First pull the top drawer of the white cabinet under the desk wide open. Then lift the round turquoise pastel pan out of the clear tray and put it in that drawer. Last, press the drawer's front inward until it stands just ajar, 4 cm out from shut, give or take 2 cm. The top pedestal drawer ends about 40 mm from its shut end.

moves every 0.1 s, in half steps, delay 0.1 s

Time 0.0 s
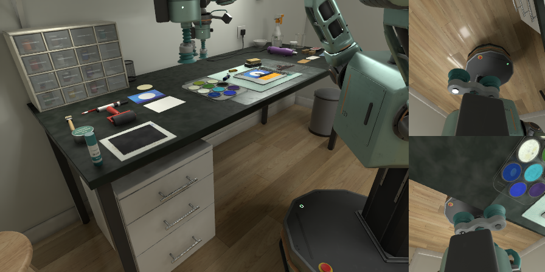C530 R495550482499600499505501600040e579496486 L490524367499600500505500600040e572496366

hold
L503514507503500503500
L506534520509500508500
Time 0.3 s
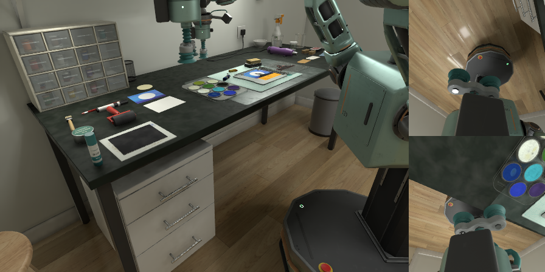C530 R495550482499600499505501600040e579496486 L490526367499600501505499600040e573496365

L509558533514500513500
L514578542517500516500
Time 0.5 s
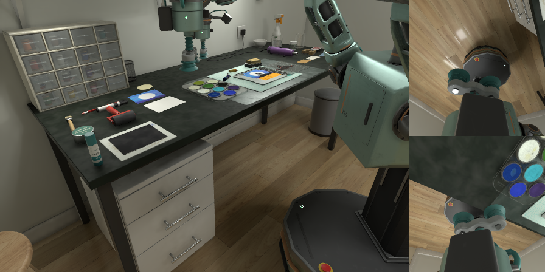C530 R495550482499600499505501600040e579496486 L491532370494600506505494600040e577493364

L516590548521500519500
L517592553522500521500
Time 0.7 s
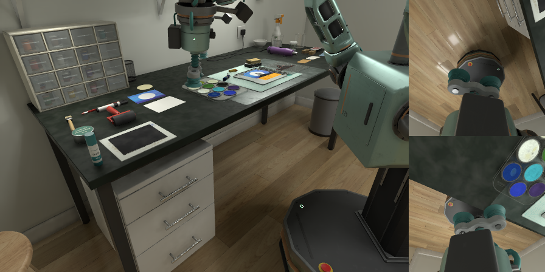C530 R495550482500600499505501600040e579496486 L493541376488598513505488599040e582491360

L517592553522500521500
L515592552524500520500
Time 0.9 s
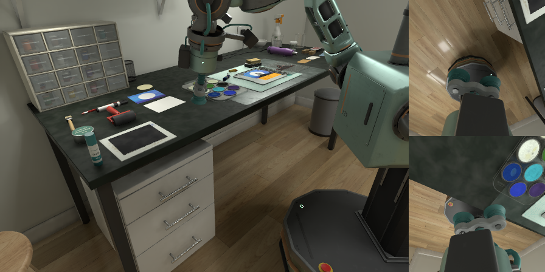C530 R495550482500600499505501600040e579496486 L495551381480596521507480598040e585489356

L515594552524502520500
L515596552522502521500
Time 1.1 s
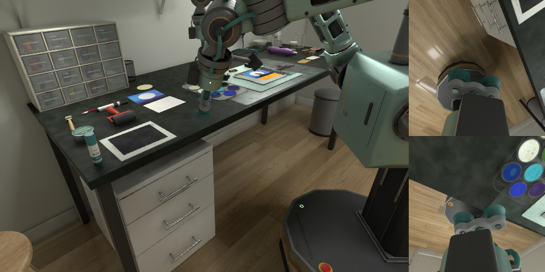C530 R495550482499600499505501600040e579496486 L496561387474592529509473596040e585490352

L515594552522500521500
L516592550523500519500
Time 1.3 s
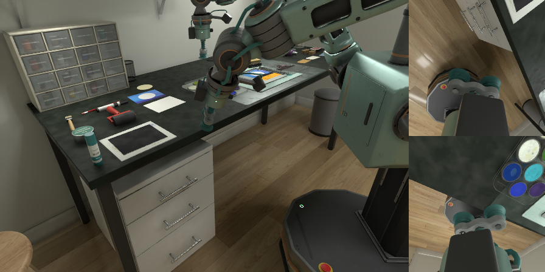C530 R495550482499600499505501600040e579496486 L498572393467587536511466593040e583491350

L516594550524500520500
L515596552524500520500
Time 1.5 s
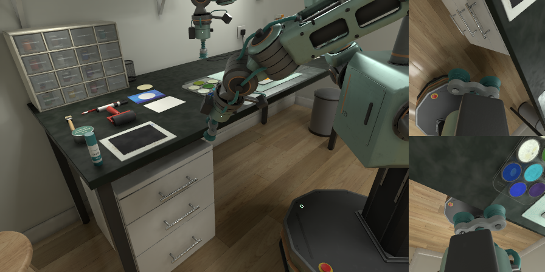C530 R495550482499600499505501600040e579496486 L500582398461582543514459590040e579494348

L513594552522500521500
L513594552522500521500
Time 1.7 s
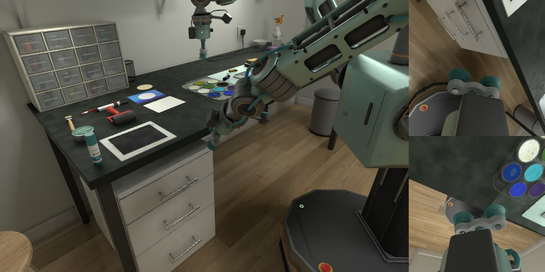C530 R495550482499600499505501600040e579496486 L501592404456575549517453587040e572498347

L514594550523500519500
L516594550523500519500
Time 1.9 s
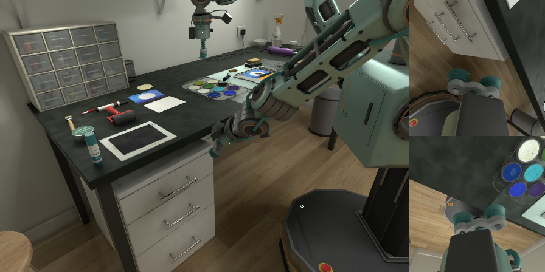C530 R495550482499600499505501600040e579496486 L503602409451567555521447583040e564505347

L514594550522500521500
L513596552524502521500
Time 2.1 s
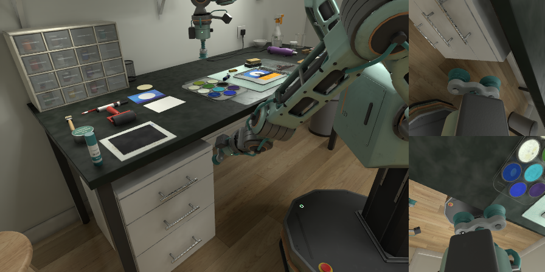C530 R495550482499600499505501600040e579496486 L504611415446559560525443578040e555515347

L513596554524502521500
L513598552524500521500
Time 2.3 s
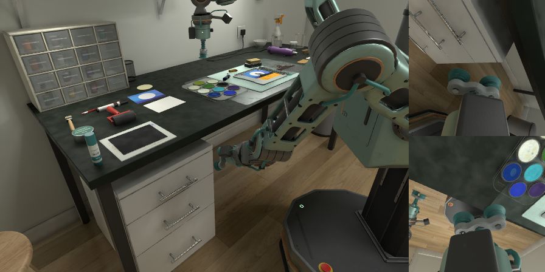C530 R495550482499600499505501600040e579496486 L506622421443549565530438573040e546529347

L513594554524500521500
L511596553524500521500
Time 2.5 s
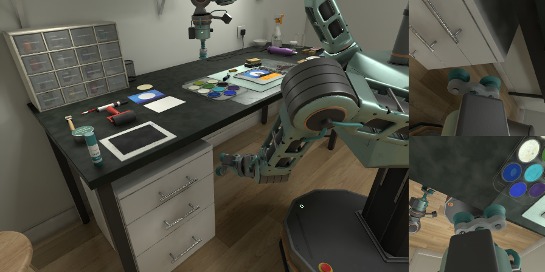C530 R495550482499600499505501600040e579496486 L507632426439540569534435568040e539547348

L504594556524500521500
L497592561526500522500
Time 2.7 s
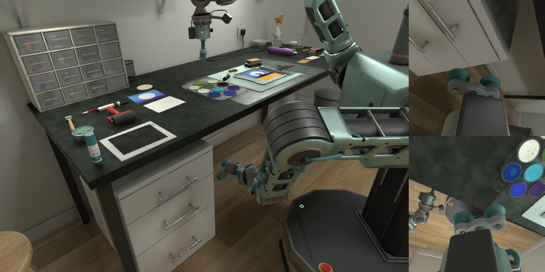C530 R495550482499600499505501600040e579496486 L508642432437529572539432562040e535566351

L485578568526500524500
L467562577526500524500
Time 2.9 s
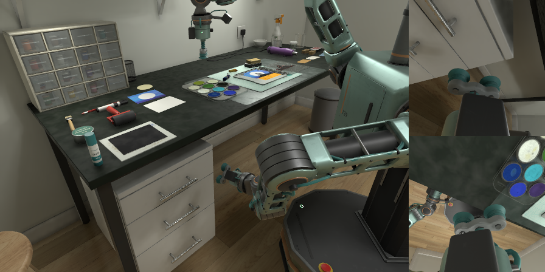C530 R495550482499600499505501600040e579496486 L506650439435518574545430556040e535583357

L455538574522500521500
L452520563517500516500
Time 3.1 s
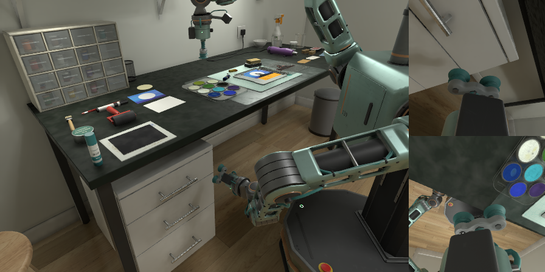C530 R495550482499600499505501600040e579496486 L502654447434506575550429550040e538594364

L456510552510500510500
L465504538
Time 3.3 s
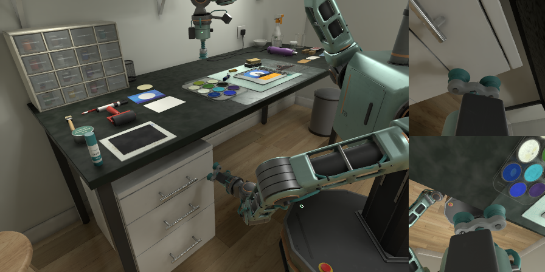C530 R495550482499600499505501600040e579496486 L497656453434501575553429547040e539600369

L479500524
hold
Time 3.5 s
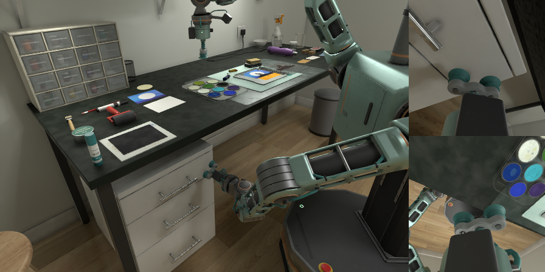C530 R495550482499600499505501600040e579496486 L494656456434500575553429546040e540600371

hold
L500500500500500500460
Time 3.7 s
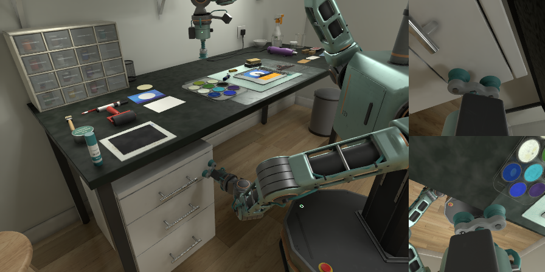C530 R495550482499600499505501600040e579496486 L494656456434500575553429547040e540600371

L498500502
L495500505
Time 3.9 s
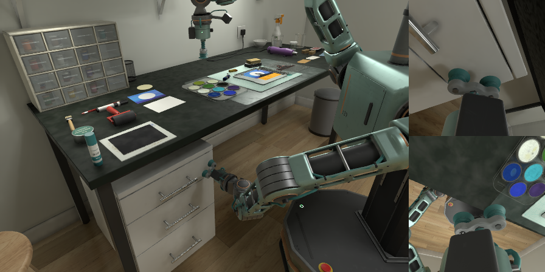C530 R495550482499600499505501600040e579496486 L494656456434500575553429547040e540600371

L492500509
L492502509
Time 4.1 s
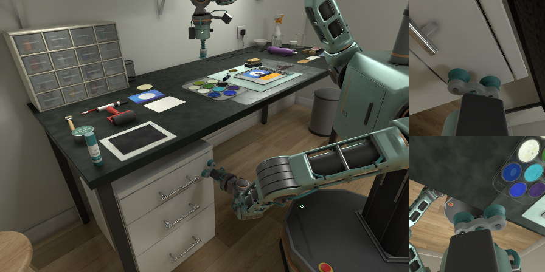C530 R495550482499600499505501600040e579496486 L493656457434500575553429546000e540600372

L492502509
L494500509
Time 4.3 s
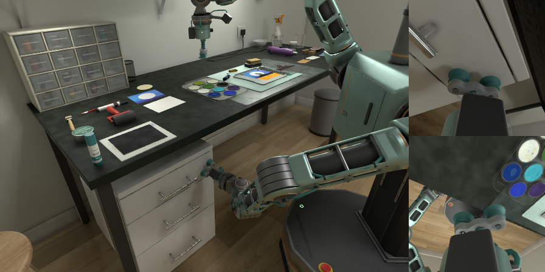C530 R495550482499600499505501600040e579496486 L492656458434500575553429546000e540601372

L494500509
L492500509
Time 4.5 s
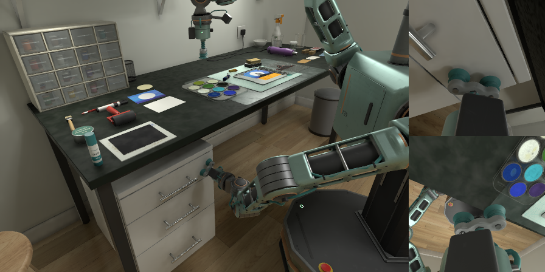C530 R495550482499600499505501600040e579496486 L492656459434500575553429546000e540601373

L492500509
L492500509
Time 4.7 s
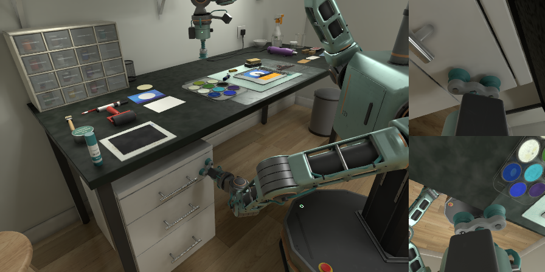C530 R495550482499600499505501600040e579496486 L491656460434500575553429546000e540601374

L492500509
L492498509
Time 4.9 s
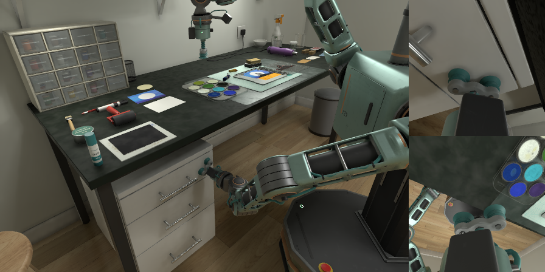C530 R495550482499600499505501600040e579496486 L490656461434500575553429546000e540602375

L503500497
hold
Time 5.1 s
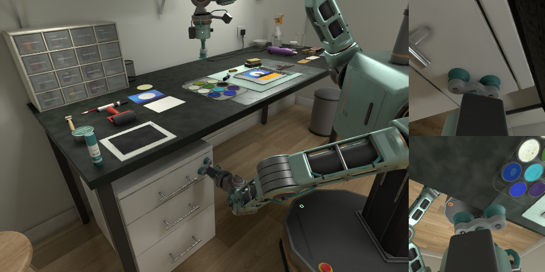C530 R495550482499600499505501600040e579496486 L490656461434500575553429546000e540602375

hold
hold
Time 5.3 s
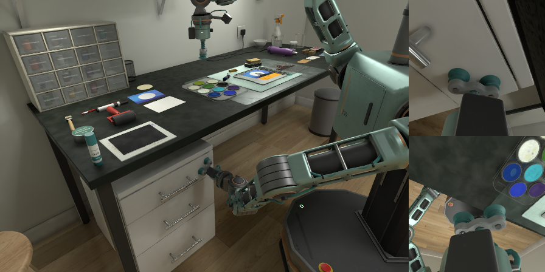C530 R495550482499600499505501600040e579496486 L490656461434500575553429546000e540602375

hold
hold
L505500495
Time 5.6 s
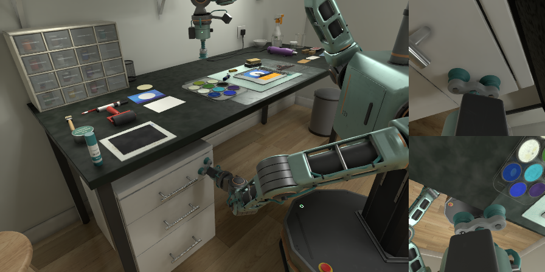C530 R495550482499600499505501600040e579496486 L490656461434500575553429546000e540602375

L514500484
L527500469
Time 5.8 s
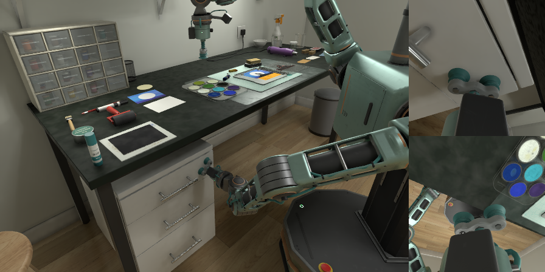C530 R495550482500600499505501600040e579496486 L491656460434500575553429546000e540601374

L543500454
L551500441
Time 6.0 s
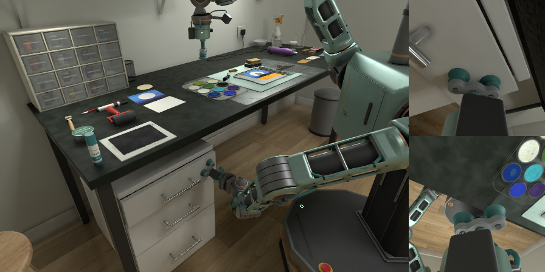C530 R495550482500600499505501600040e579496486 L495656455434500575553429547000e539600370

L559500433
L563500427
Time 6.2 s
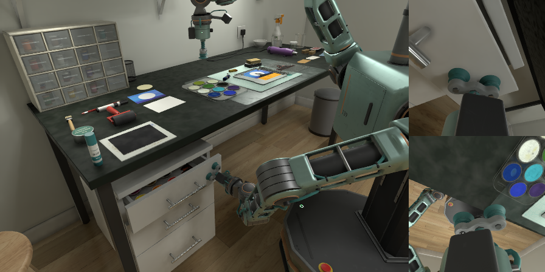C530 R495550482500600499505501600040e579496486 L502656448434500575553430547000e539600366

L563498427
L563498427500498498500
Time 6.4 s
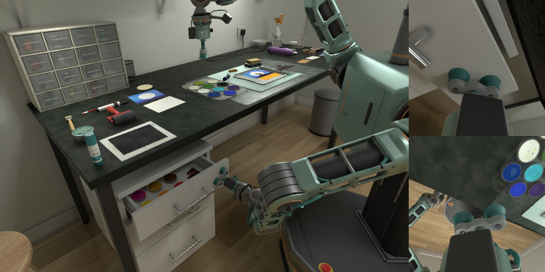C530 R495550482500600499505501600040e579496486 L509656440434500575554430547000e539600361

L563498427
R504504509502498500500 L564496428499496496500
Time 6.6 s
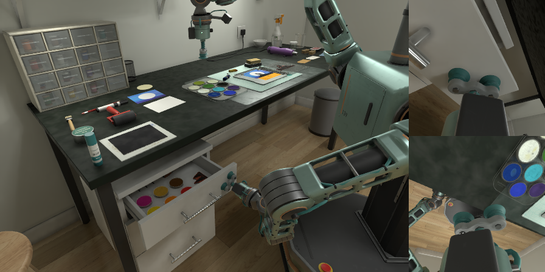C530 R495550482500600499505501600040e579496486 L516656433434500575554430548000e540601356

R508516528504492501500 L564496428
R514530550504486501500 L565494426500498498500
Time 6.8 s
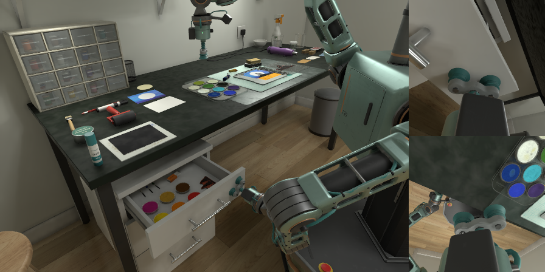C530 R496552485499600501502499600040e579495486 L523656425433501575553431549000e543604346

R520542570506482501500 L565492426502498498500
R525550585508478502500 L568492429502494500500
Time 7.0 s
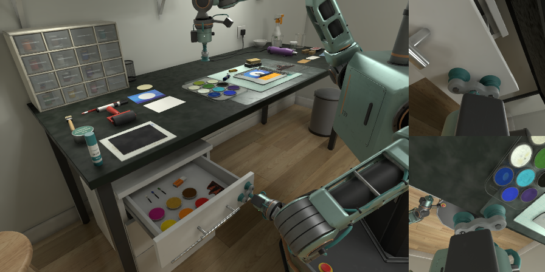C530 R498556492499600502496498600040e581494488 L530656417433501575553431549000e548607335

R526552587510476502500 L570492431502490500500
R526550587510476502500 L572492432502490500500
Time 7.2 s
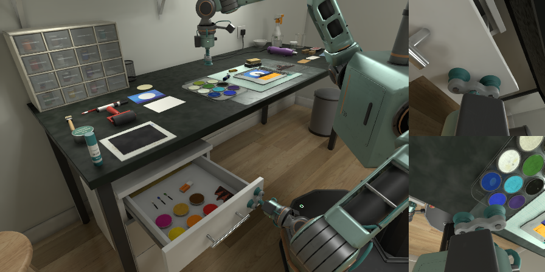C530 R500562501498600505487494599040e582494488 L537656409432501574553432550000e555610324

R526550587510476502500 L571492433503494503500
R524552587510476502500 L571494433505498505500
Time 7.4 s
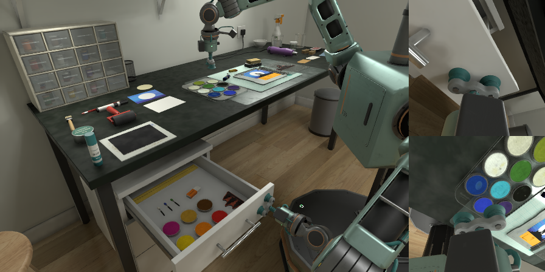C530 R503568510497600508478491597040e582494489 L544656402432501573553432550000e562612316

R524556587510476500500 L571496433507504506500
R523558576510480500500 L569498435507506508500
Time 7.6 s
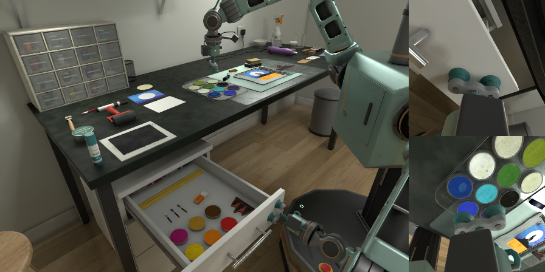C530 R505574520496599512469488594040e581494489 L552656394433499574554432549000e568612309

R517558557506486501500 L559500443507506506500
R511556535504490501500 L548502455503504503500
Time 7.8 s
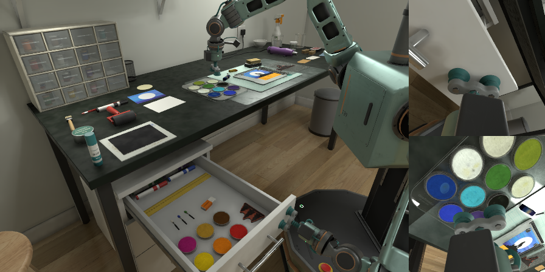C530 R507580526495599514464486592040e579496490 L558656387434498575556432547000e573611303

R504546517 L535502471
R501532504 L522504484
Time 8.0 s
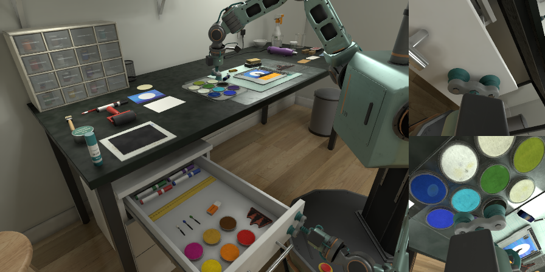C530 R508585528495599514462485591040e577497490 L561656383434498575556432547000e576610301

R502514500 L514504493
hold
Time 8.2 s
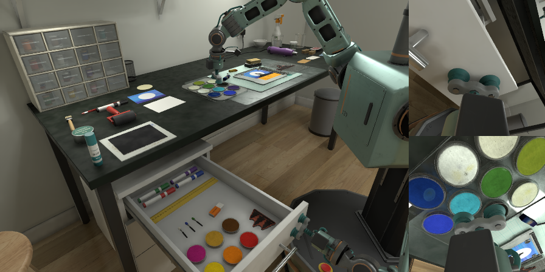C530 R508587528494599514462485591040e576498490 L562656382434497575556432547000e577610300

hold
hold
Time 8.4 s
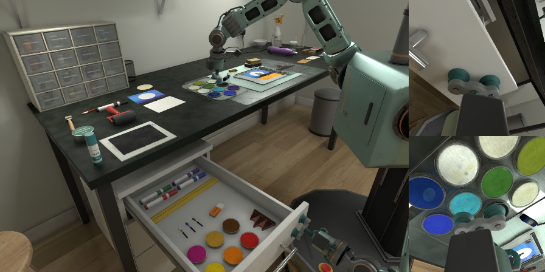C530 R508587528494599514462485591040e576498490 L562656382434497575556432547000e577609300

hold
hold
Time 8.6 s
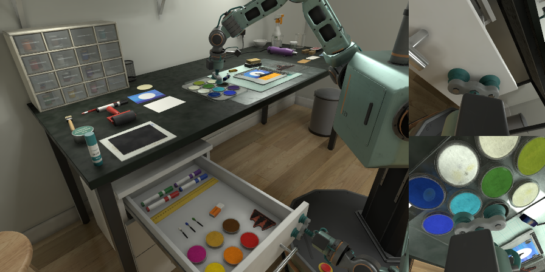C530 R508587528494599514462485591040e576498490 L562656382434497575556432547000e577610300

hold
R498516508500500502460
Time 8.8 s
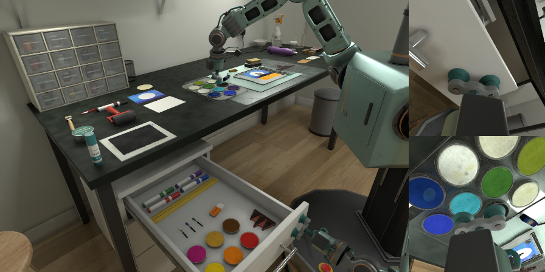C530 R508587528494599514462484591040e576498490 L562656382434497575556432547000e577610300

R497530512
R498530510
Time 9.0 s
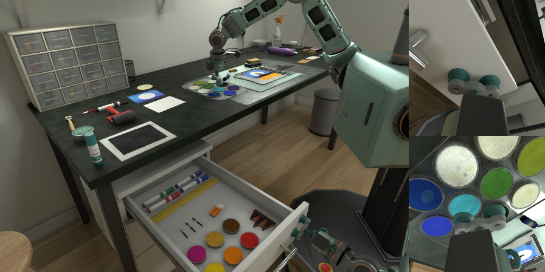C530 R508591529494599514462484591040e574499491 L562656382434497575556432547000e577610300

R499520504
R502512500
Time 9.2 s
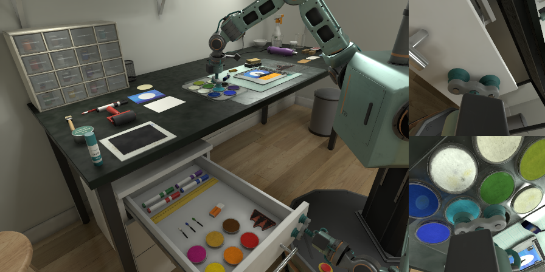C530 R508593530494599514462484591000e573500492 L562656382434497575556432547000e577610300

R502510500
R500508500
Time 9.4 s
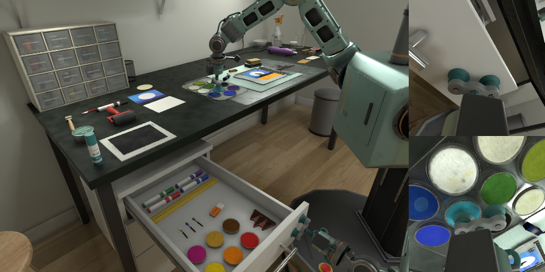C530 R508594530494599514462484591000e573500492 L562656382434497575556432547000e577610300

R500508500
hold
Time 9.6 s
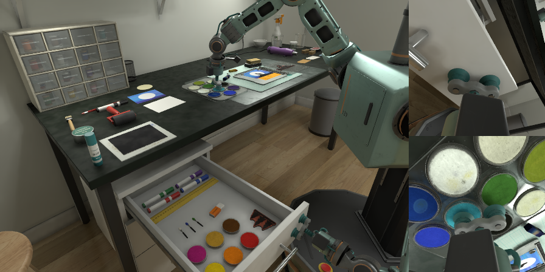C530 R508595530494599514462484591000e573500492 L562656382434497575556432547000e577610300

hold
hold
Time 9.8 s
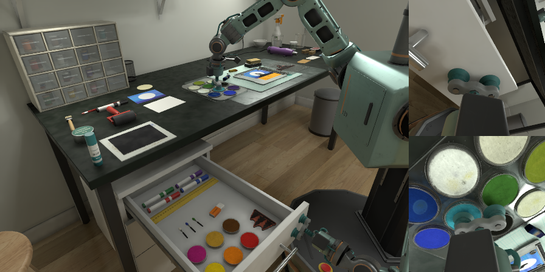C530 R508595530494599514462484591000e573500492 L562656382434497575556432547000e577610300

R500502502
R500504502500502498500
R500504502
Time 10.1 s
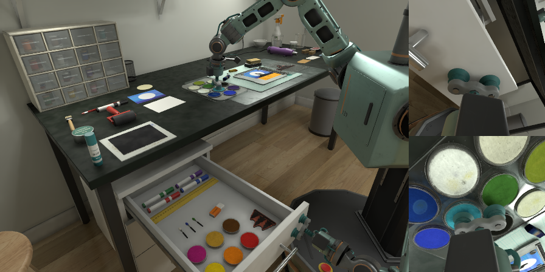C530 R508595530494599514463484591000e572501492 L562656382434497575557432547000e577610300

hold
hold
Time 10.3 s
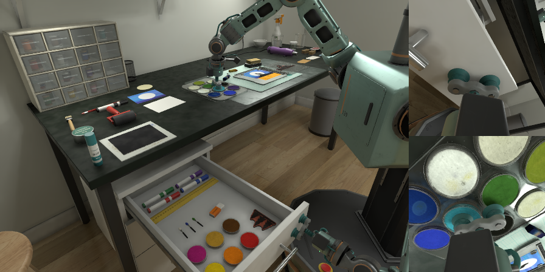C530 R508596530495599513463486592000e572501493 L562656382434497575557432547000e577610300

R500500500
R500498500505500503500
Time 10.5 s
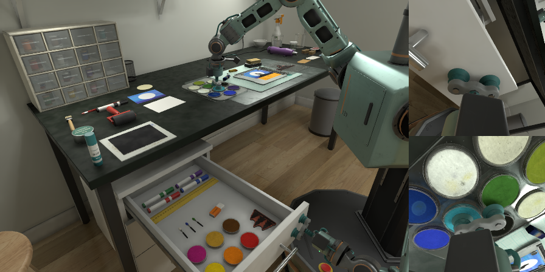C530 R508596530495599512463487592000e572501494 L562656382434497575557432547000e577610300

R500490498507498504500
R500480498509498504500
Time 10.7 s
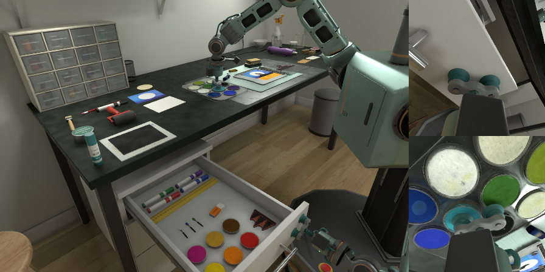C530 R508595530495599513463486592000e572501493 L562656382434497575557432547000e577610300

R500470498
R500464500
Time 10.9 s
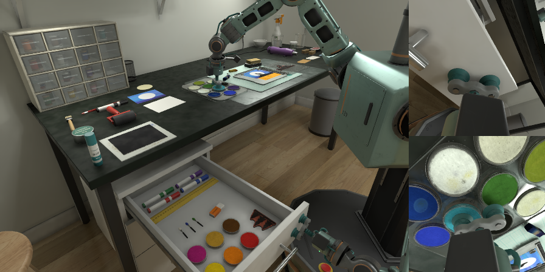C530 R508593530494599514462485591000e574499492 L562656382434497575557432547000e577610300

R500466500507500504500
R500472500
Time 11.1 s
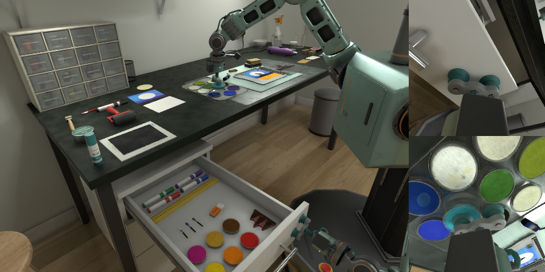C530 R508589529494599514462485591000e576498491 L562656382434497575557432547000e577610300

R500484500507500504500
R500494502
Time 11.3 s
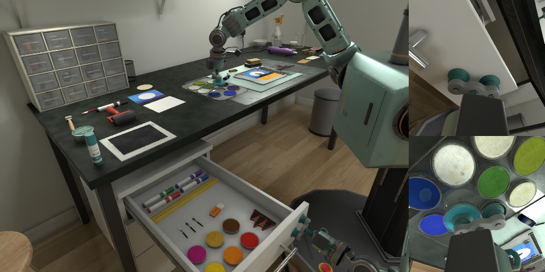C530 R508586529493599515462483591000e576497490 L562656382434497575557432547000e577610300

hold
hold
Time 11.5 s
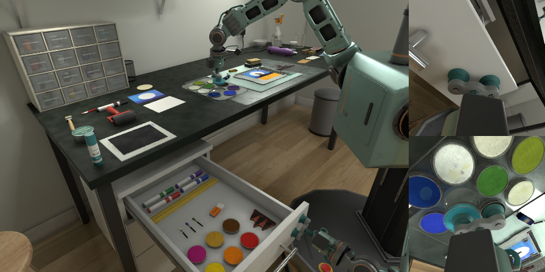C530 R508586529493599516462483591000e577497490 L562656382434497575557432547000e577610300

R500500500507500504500
Re508494520
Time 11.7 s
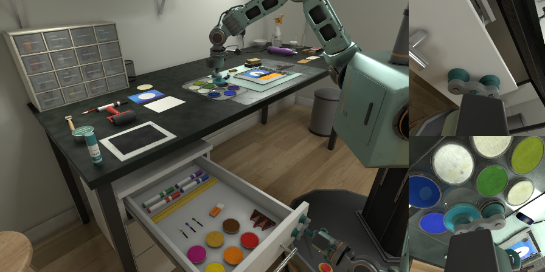C530 R508586529493598516462482591000e577497490 L562656382434497575557432547000e577610300

Re516492550
Re520492580
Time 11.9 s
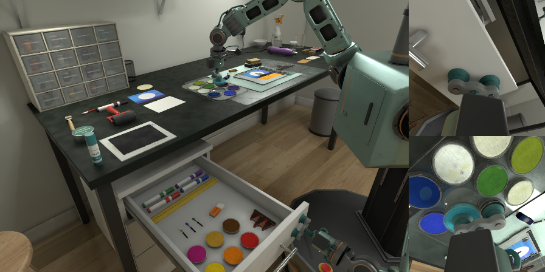C530 R508586529493598517463482591000e577497489 L562656382434497575557432547000e577610300

R498502502e526494608
Re528496635
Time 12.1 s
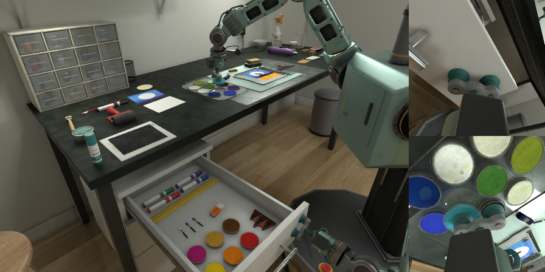C530 R508587529493598517463482591000e578497496 L562656382434497575557432546000e577610300

Re519506610
Re506516567
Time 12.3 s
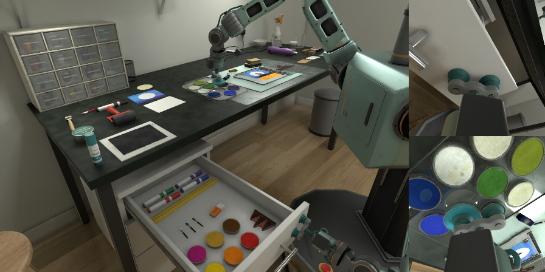C530 R508586530492598516463482591000e581497510 L562656382435497576557432546000e577610300

Re499522555
R500500498e495526554
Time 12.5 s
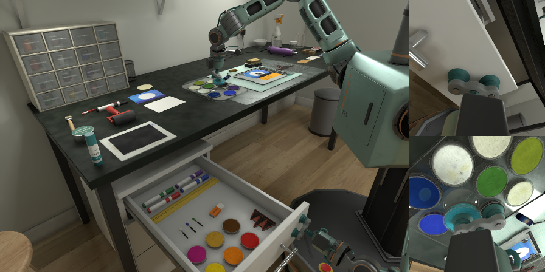C530 R508586529492598517462482591000e581500517 L562656382435497576557432546000e577610299

R500502500504500501500e492530556
Re489536553
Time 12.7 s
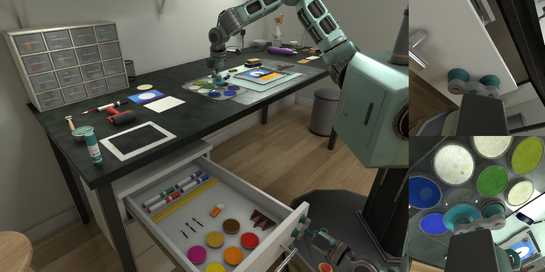C530 R508586529493598516462482591000e580503523 L562656382435497576557432546000e577610299

Re487538550
R503500484
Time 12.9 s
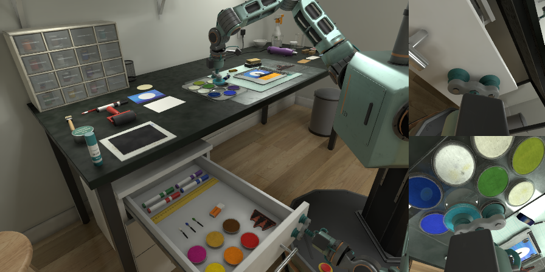C530 R508586529493598516462482591000e579508529 L562656382435497576557432546000e577610300

R509498459e496504501
R517496428504498501500e499494485
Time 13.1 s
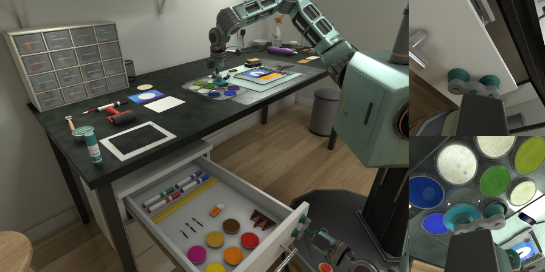C530 R509586525493598516462482591000e579508530 L562656382435497576557432546000e577610300

R522496408504496501500e499488475
R524496399504496501500e495484466
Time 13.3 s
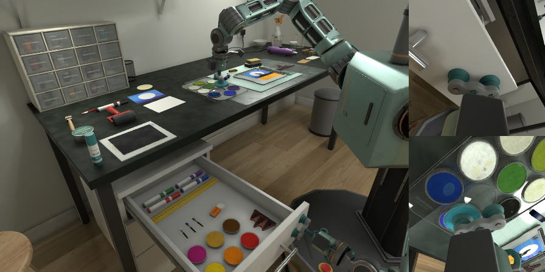C530 R511585516493598516461482590000e578508528 L562656382435497576557432546000e577610299

R525496395502496500500e492482461
R525496395e491484457
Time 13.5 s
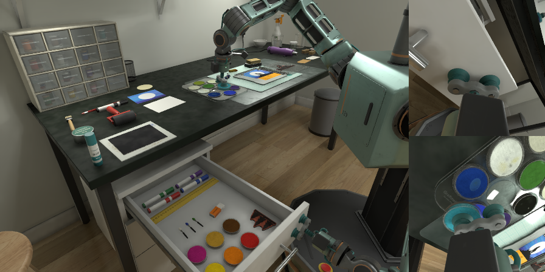C530 R514585504493599515460483590000e577506524 L562656382435497576557432546000e577610300

R525498395502498500500e490486453
R525498395502496498500e489486448
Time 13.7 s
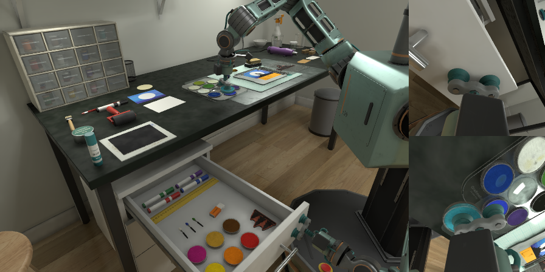C530 R516584493493599515459484590000e576505520 L562656382435497576557432546000e577610300

R525496393e487486444
R523496392502496500500e488490442
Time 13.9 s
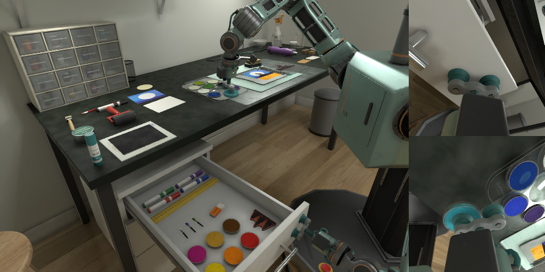C530 R519584481494599514457484589000e574504514 L562656382435497576557432546000e577610300

R523498394e488492440
R523504394502496500500e487494436
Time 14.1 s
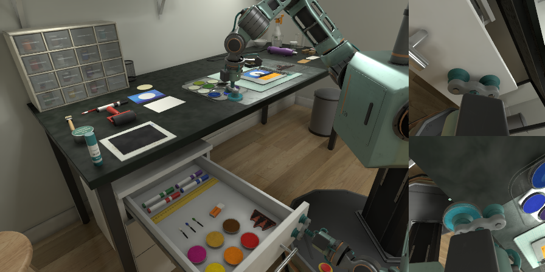C530 R521583470494599513456485589000e573503508 L562656382435497576557432546000e577610300

R523508394e486498432
R519512394504496501500e482504429
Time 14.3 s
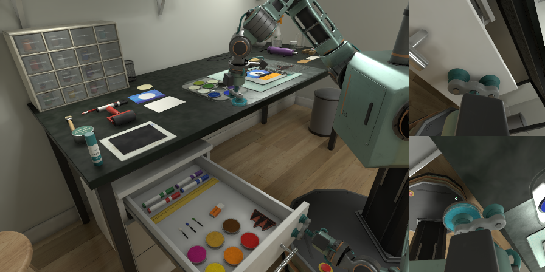C530 R523584458494599512455486588000e571503501 L562656382435497576557432546000e577610300

R516520395502496500500e481508426
R514532397502496500500e479514424
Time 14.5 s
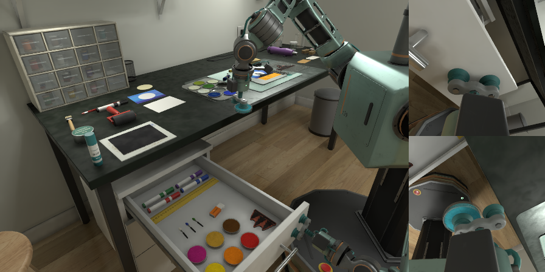C530 R525586447495599512454487588000e568505493 L562656382435497576557432546000e577610300

R511542402502496502500e477524424
R505558411503494503500e475534427
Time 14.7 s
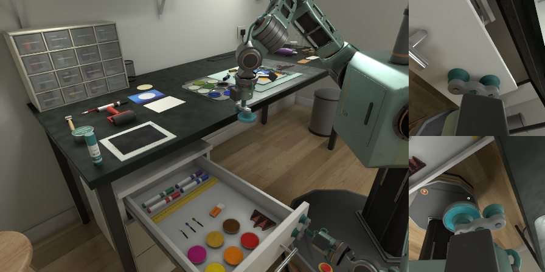C530 R526590436495599511453488587000e565507485 L562656382435497576557432546000e577610300

R498572424502494500500e471542433
R491586439502496500500e469550442
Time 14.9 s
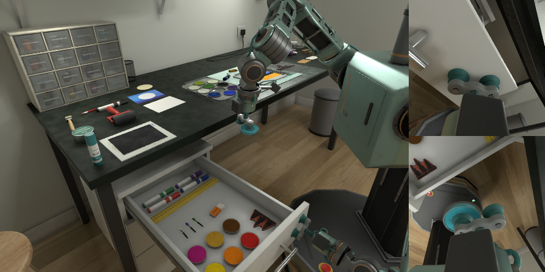C530 R526598427496599510450489586000e561512478 L562656382435497576557432546000e577610300

R483596455502496502500
R478602471
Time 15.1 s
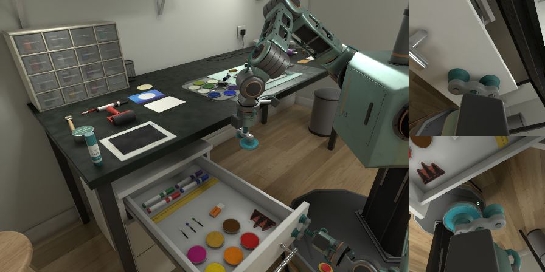C530 R524608422496600509449490586000e557519473 L562656382435497576557432546000e577610300

R476604479503496505500e461576471
R475606482502496502500e464578476
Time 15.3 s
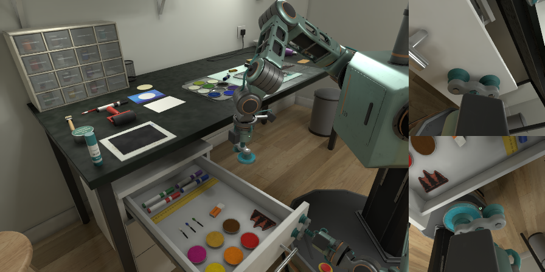C530 R522619419496600508448491585000e553527470 L562656382435497576557432546000e577610300

R477606485503496503500e476572470
R480606488e482570470
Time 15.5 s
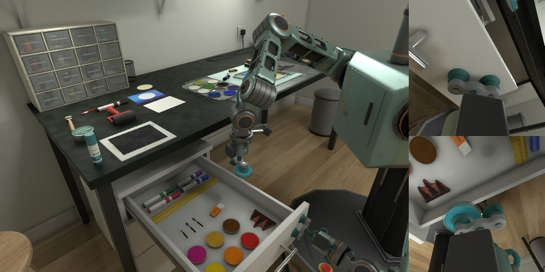C530 R519630418497600507447492585000e549536467 L562656382435497576557432546000e577610300

R485608493505498505500e483572472
R490600498e488564479
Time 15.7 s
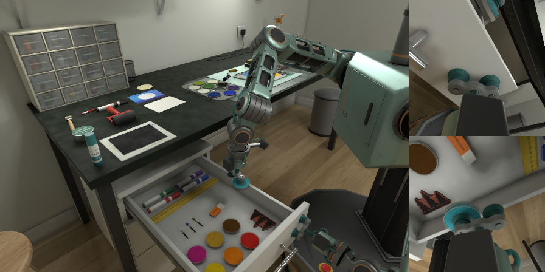C530 R518642416497600507447492584000e547544464 L562656382435497576557432546000e577610300

R496586501e493554484
R498568502e497542487
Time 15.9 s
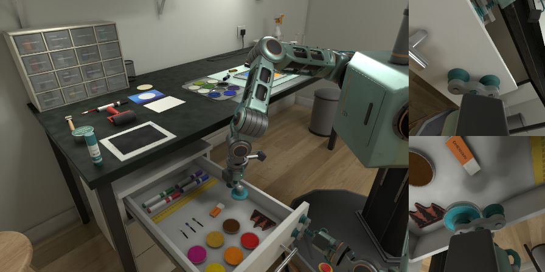C530 R518651416496600507447492584000e546551462 L562656382435497576557432546000e577610299

R498550502e498532491
R498528502e501512494
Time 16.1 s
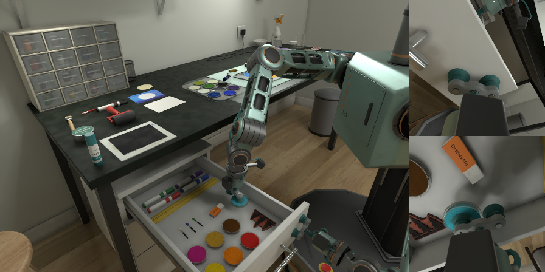C530 R517657416496600507447492584000e545555461 L562656382435497576557432546000e577610300

Re503500495
Re503494497
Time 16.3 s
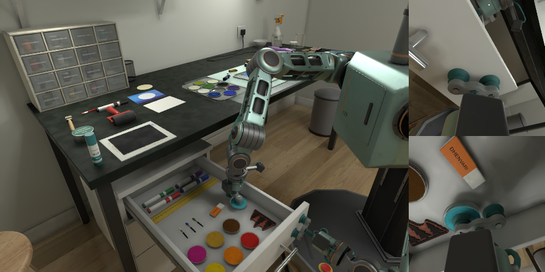C530 R517658416496600507447492584000e545556461 L562656382435497576557432546000e577610300

Re503494497
Re503494497
R500500500503500503500e503496497
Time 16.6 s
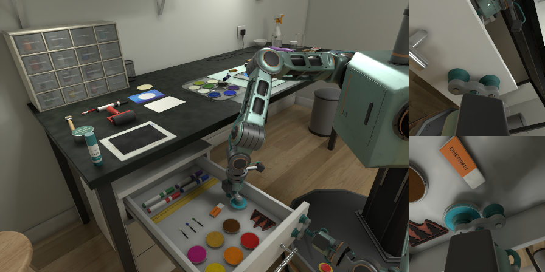C530 R517658416496600507447492584000e545556461 L562656382435497576557432546000e577610300

Re503494497
R500504500e503498495
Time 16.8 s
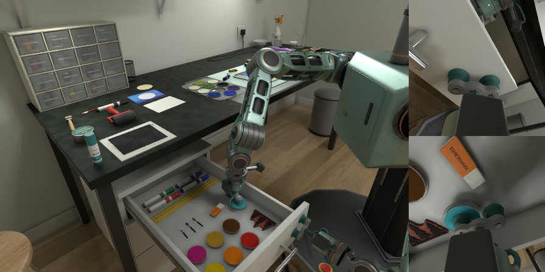C530 R517658416496600506447493584000e545556461 L562656382435497576557432546000e577610300

R502508500e504500491
R502512500e504502489
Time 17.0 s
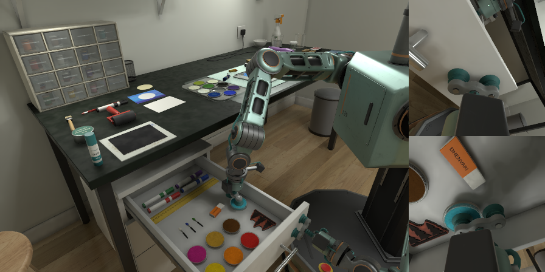C530 R517659416496600506447493584000e545556461 L562656382435497576557432546000e577610300

R500512500e504502493
R500512498e501508494
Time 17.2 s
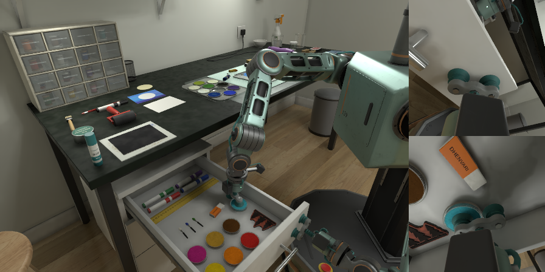C530 R517660416496600506447493584000e545557461 L562656382435497576557432546000e577610299

R500512498e501506496
R498512500e504500493
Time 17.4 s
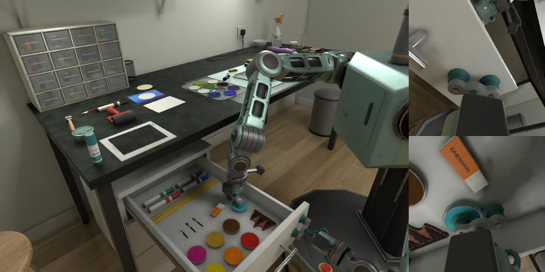C530 R518662416496600506447493584000e545559461 L562656382435497576557432546000e577610300

R500512500503500503500e504500491
R500500500505500503500e500500502 L500500500500500500500
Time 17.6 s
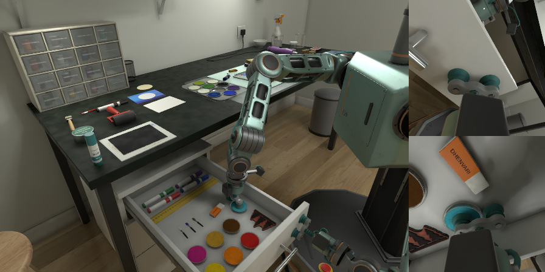C530 R517662416496600505447493584000e545558461 L562656382435497576557432546000e577610300

Re500502500
hold
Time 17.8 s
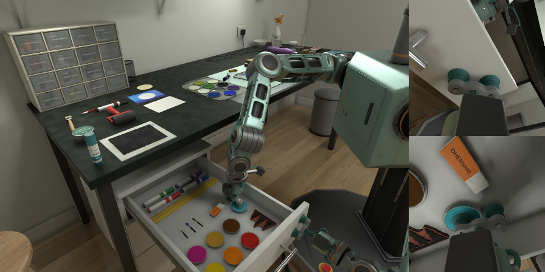C530 R517662416496600506447493584000e544559462 L562656382435497576557432546000e577609300

hold
hold
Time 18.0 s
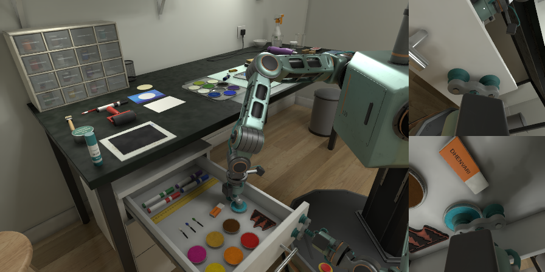C530 R517662416496600506447492584000e545560461 L562656382435497576557432546000e577609300

hold
R500500502500500500530
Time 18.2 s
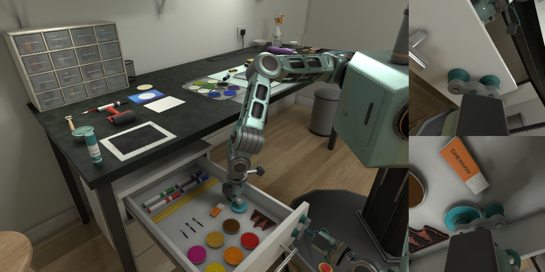C530 R517662416496600506447492584000e545560461 L562656382435497576557432546000e577609300

hold
hold
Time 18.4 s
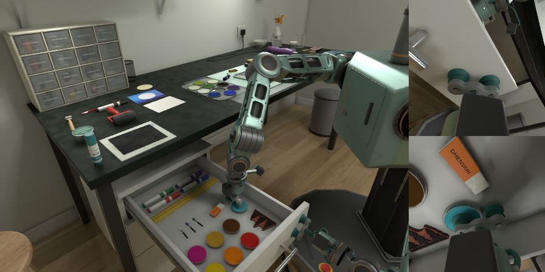C530 R517662416497600504447495584040e544560462 L562656382435497576557432546000e577609300

hold
hold
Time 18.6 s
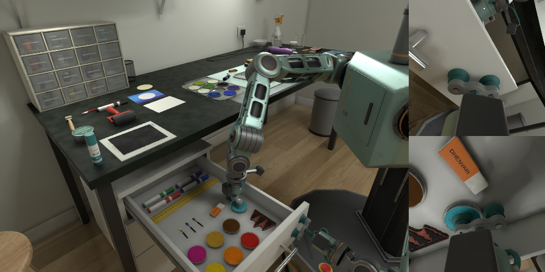C530 R517662416496600506447493584040e544559462 L562656382435497576557432546000e577609300

hold
hold
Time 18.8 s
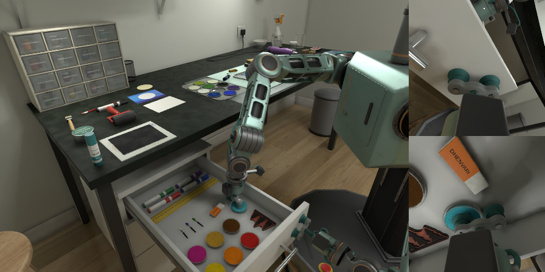C530 R517662416496600506447493584040e545559461 L562656382435497576557432546000e577609300

hold
R500496500
R500480500
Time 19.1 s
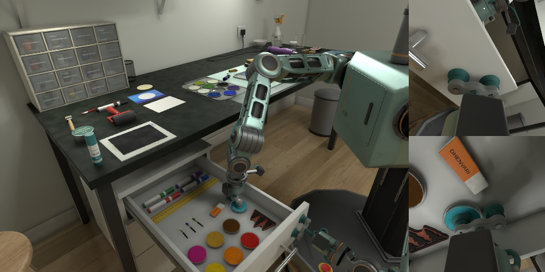C530 R517662416496600506447492584040e545559461 L562656382435497576557432546000e577609300

R500460500
R500432502
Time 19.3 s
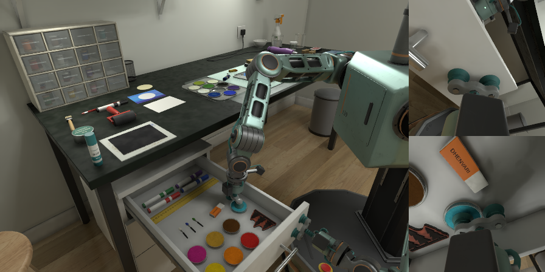C530 R517659416496600506447492584040e545556462 L562656382435497576557432546000e577609300

R500410502
R500402500
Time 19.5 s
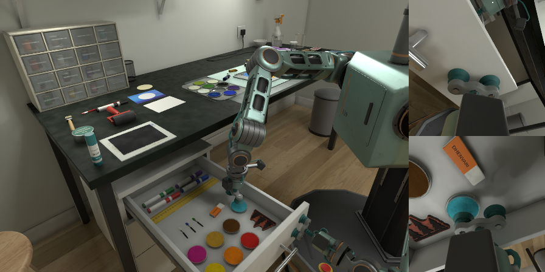C530 R517651416495600506447492584040e546549464 L562656382435497576557432546000e577609300

R500402500 L497500503
R498400502 L489500514
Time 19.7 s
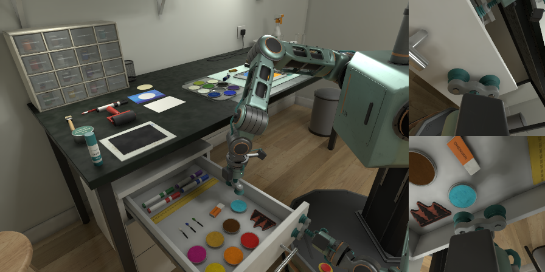C530 R518640416495600506447492584040e548541465 L562656382435497576557432546000e577609300

R498406502 L476500528
R500428500 L462500543
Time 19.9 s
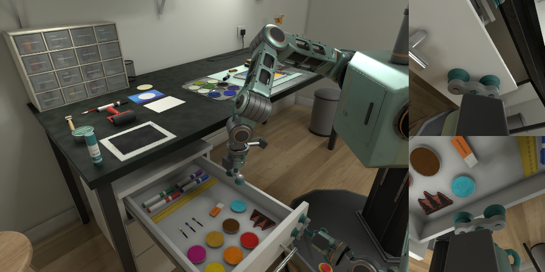C530 R517629416495600506447492584040e550534466 L561656384435497576557432546000e576610301

R498452500 L451500557
R498476500 L441500567
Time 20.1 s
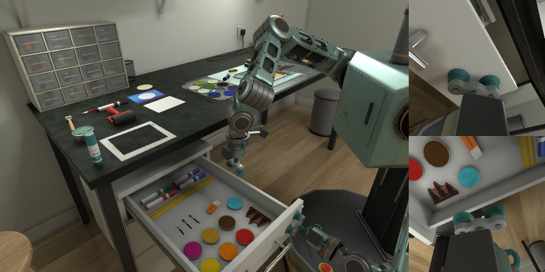C530 R518622416495600506447492584040e552531467 L557656389435497576557432546000e572611305

L435500576
L434500578
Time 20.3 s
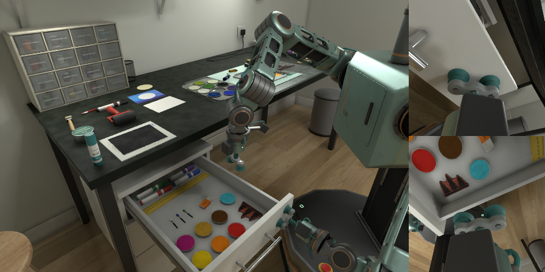C530 R517620416496600506447493584040e552530467 L550656396434497575557432546000e567612310

L434500578
R500500502 L435502576500498500500
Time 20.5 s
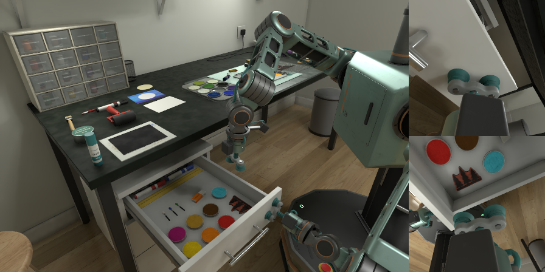C530 R517620416496600506447493584040e552530466 L542656404434497575557432546000e562613317

L435502576498494500500
L433502574498492500500
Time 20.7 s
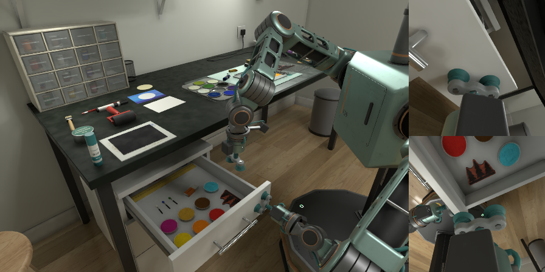C530 R517620416496600506447492584040e552530467 L535656412434497575557432547000e558613323

L431502573498490500500
L430502571500490500500
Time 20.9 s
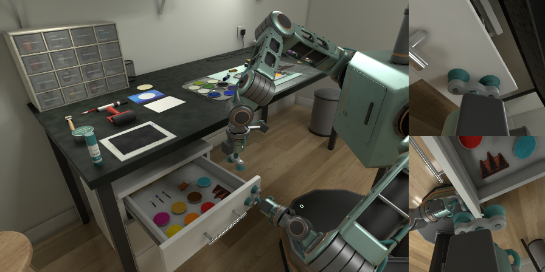C530 R517620416496600506447492584040e552530467 L528656420433497575556432547000e554613329

L428504568
L428504568500496500500
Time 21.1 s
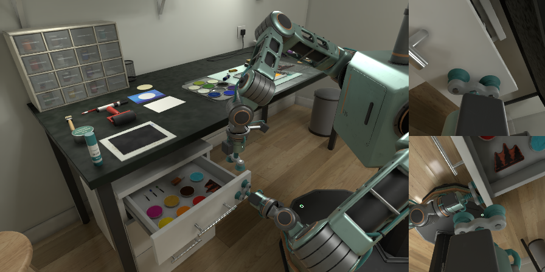C530 R517620416496600506447492584040e552530467 L520656428433497574556432548000e551613336

L427504566
L427504566500498500500
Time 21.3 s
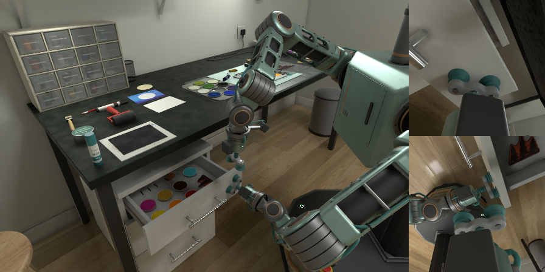C530 R518620416495600506447492584040e552530467 L513656435433497574555432548000e548613343

L427504562
L433504553500500500500
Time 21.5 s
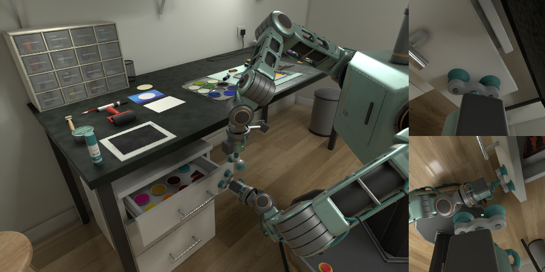C530 R518620416495600506447492584040e552530466 L506656443433497574555432547000e547613350

L446504542500502500500
L461504529502506500500
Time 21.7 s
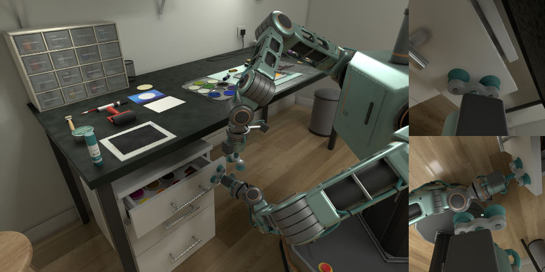C530 R518620416495600506447492584040e552530466 L500656450433497574556432547000e546613355

L474504517502508502530
L485504505
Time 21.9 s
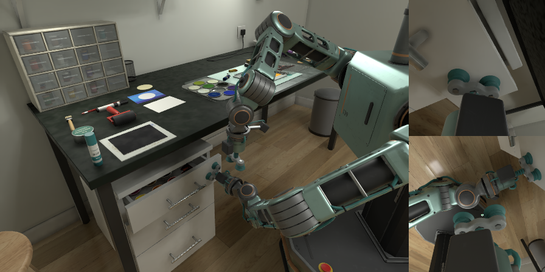C530 R517620416496600506447492584040e552530466 L497656453434497575556432547000e545613358

L492504500
L497502497500502500500
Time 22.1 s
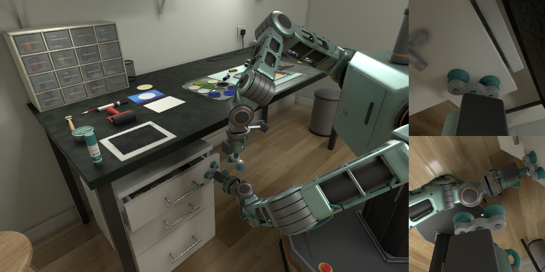C530 R517620416496600506447493584040e552530466 L496656453434496575557432546040e545613358

L502498502
L502496502
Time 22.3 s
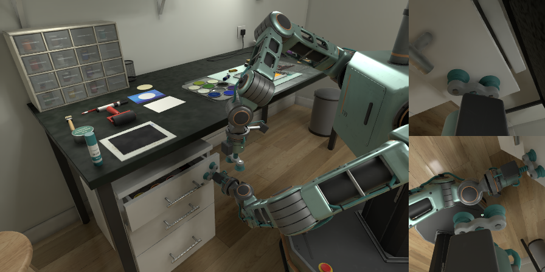C530 R517620416496600506447493584040e552530466 L496656453434497575556432546040e545613358

R500500500
hold
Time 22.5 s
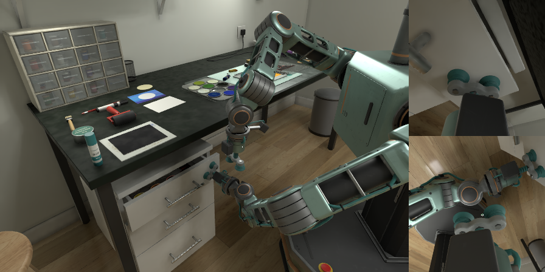C530 R517620416496600506447493584040e552530467 L496656453435496576557432546040e545612358

hold
L511500488
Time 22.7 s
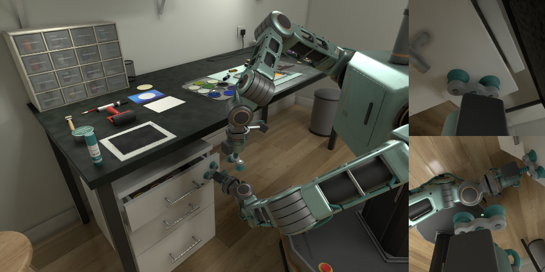C530 R517620416496600506447493584040e552530467 L496656453435496576557432546040e545612358

L524500474
L537500459
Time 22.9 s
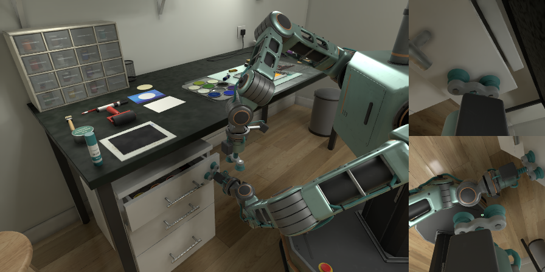C530 R517620416496600506447493584040e552530466 L498656451435496576557432546040e545612356

L546500446
L549500443
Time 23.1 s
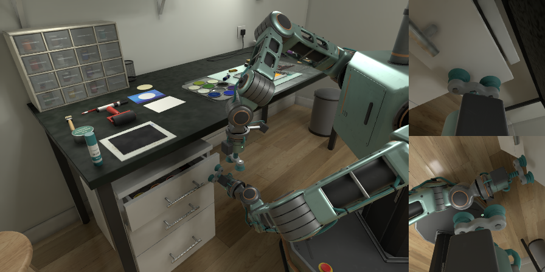C530 R517620416496600506447493584040e552530466 L503656445435497576557432546040e546611350

L549500445
L540500455
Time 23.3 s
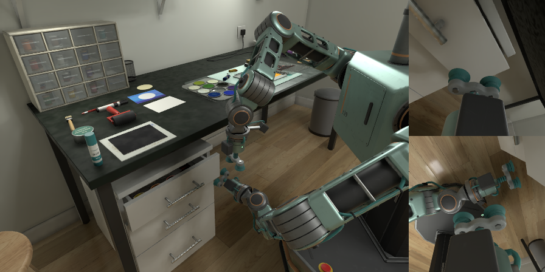C530 R517620416496600506447493584040e552530466 L508656439435497576557432546040e547611345

L529500467
L516500483
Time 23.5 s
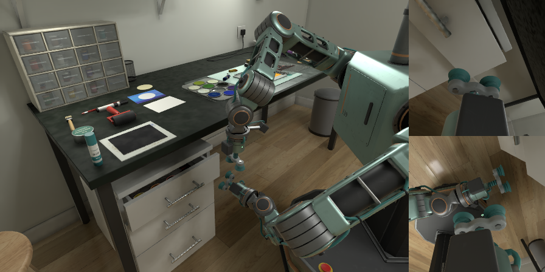C530 R517620416496600506447493584040e552530466 L512656435435497576557432546040e548611342

hold
hold
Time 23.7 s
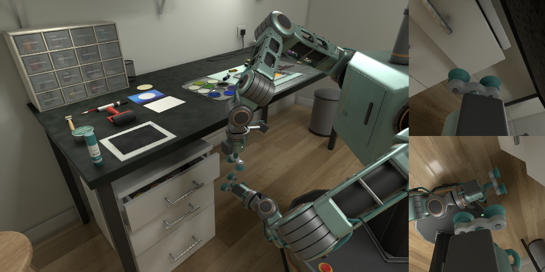C530 R517620416496600506447493584040e552530466 L512656435435496576557432546040e548611341

L500500500
hold
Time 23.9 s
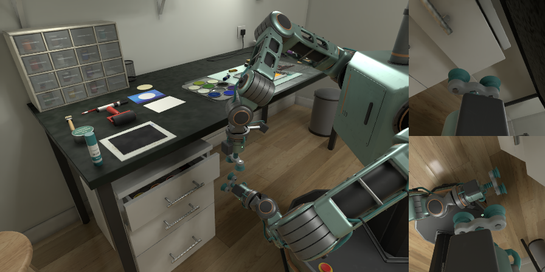C530 R517620416496600506447493584040e552530466 L512656435435496576557432546040e548611342

hold
hold
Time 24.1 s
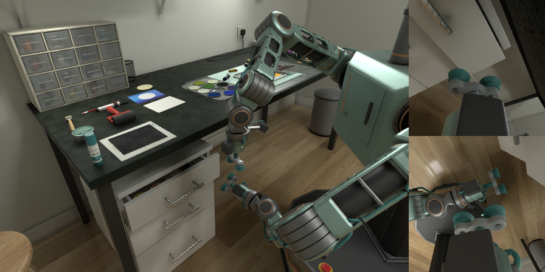C530 R517620416496600506447493584040e552530466 L512656435435496576557432546040e548611341

hold
hold
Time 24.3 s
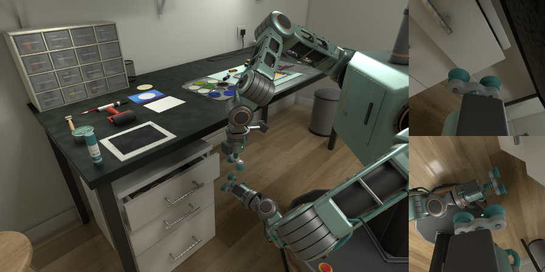C530 R517620416496600506447493584040e552530466 L512656435435496576557432546040e548611341

hold
hold
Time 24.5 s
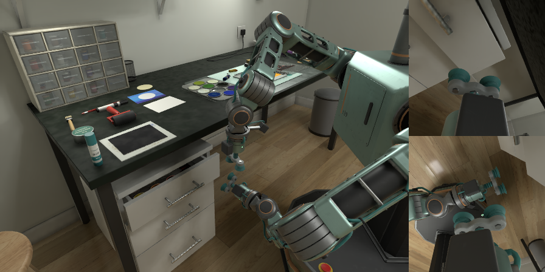C530 R517620416496600506447493584040e552530466 L512656435435496576557432546040e548611341

done
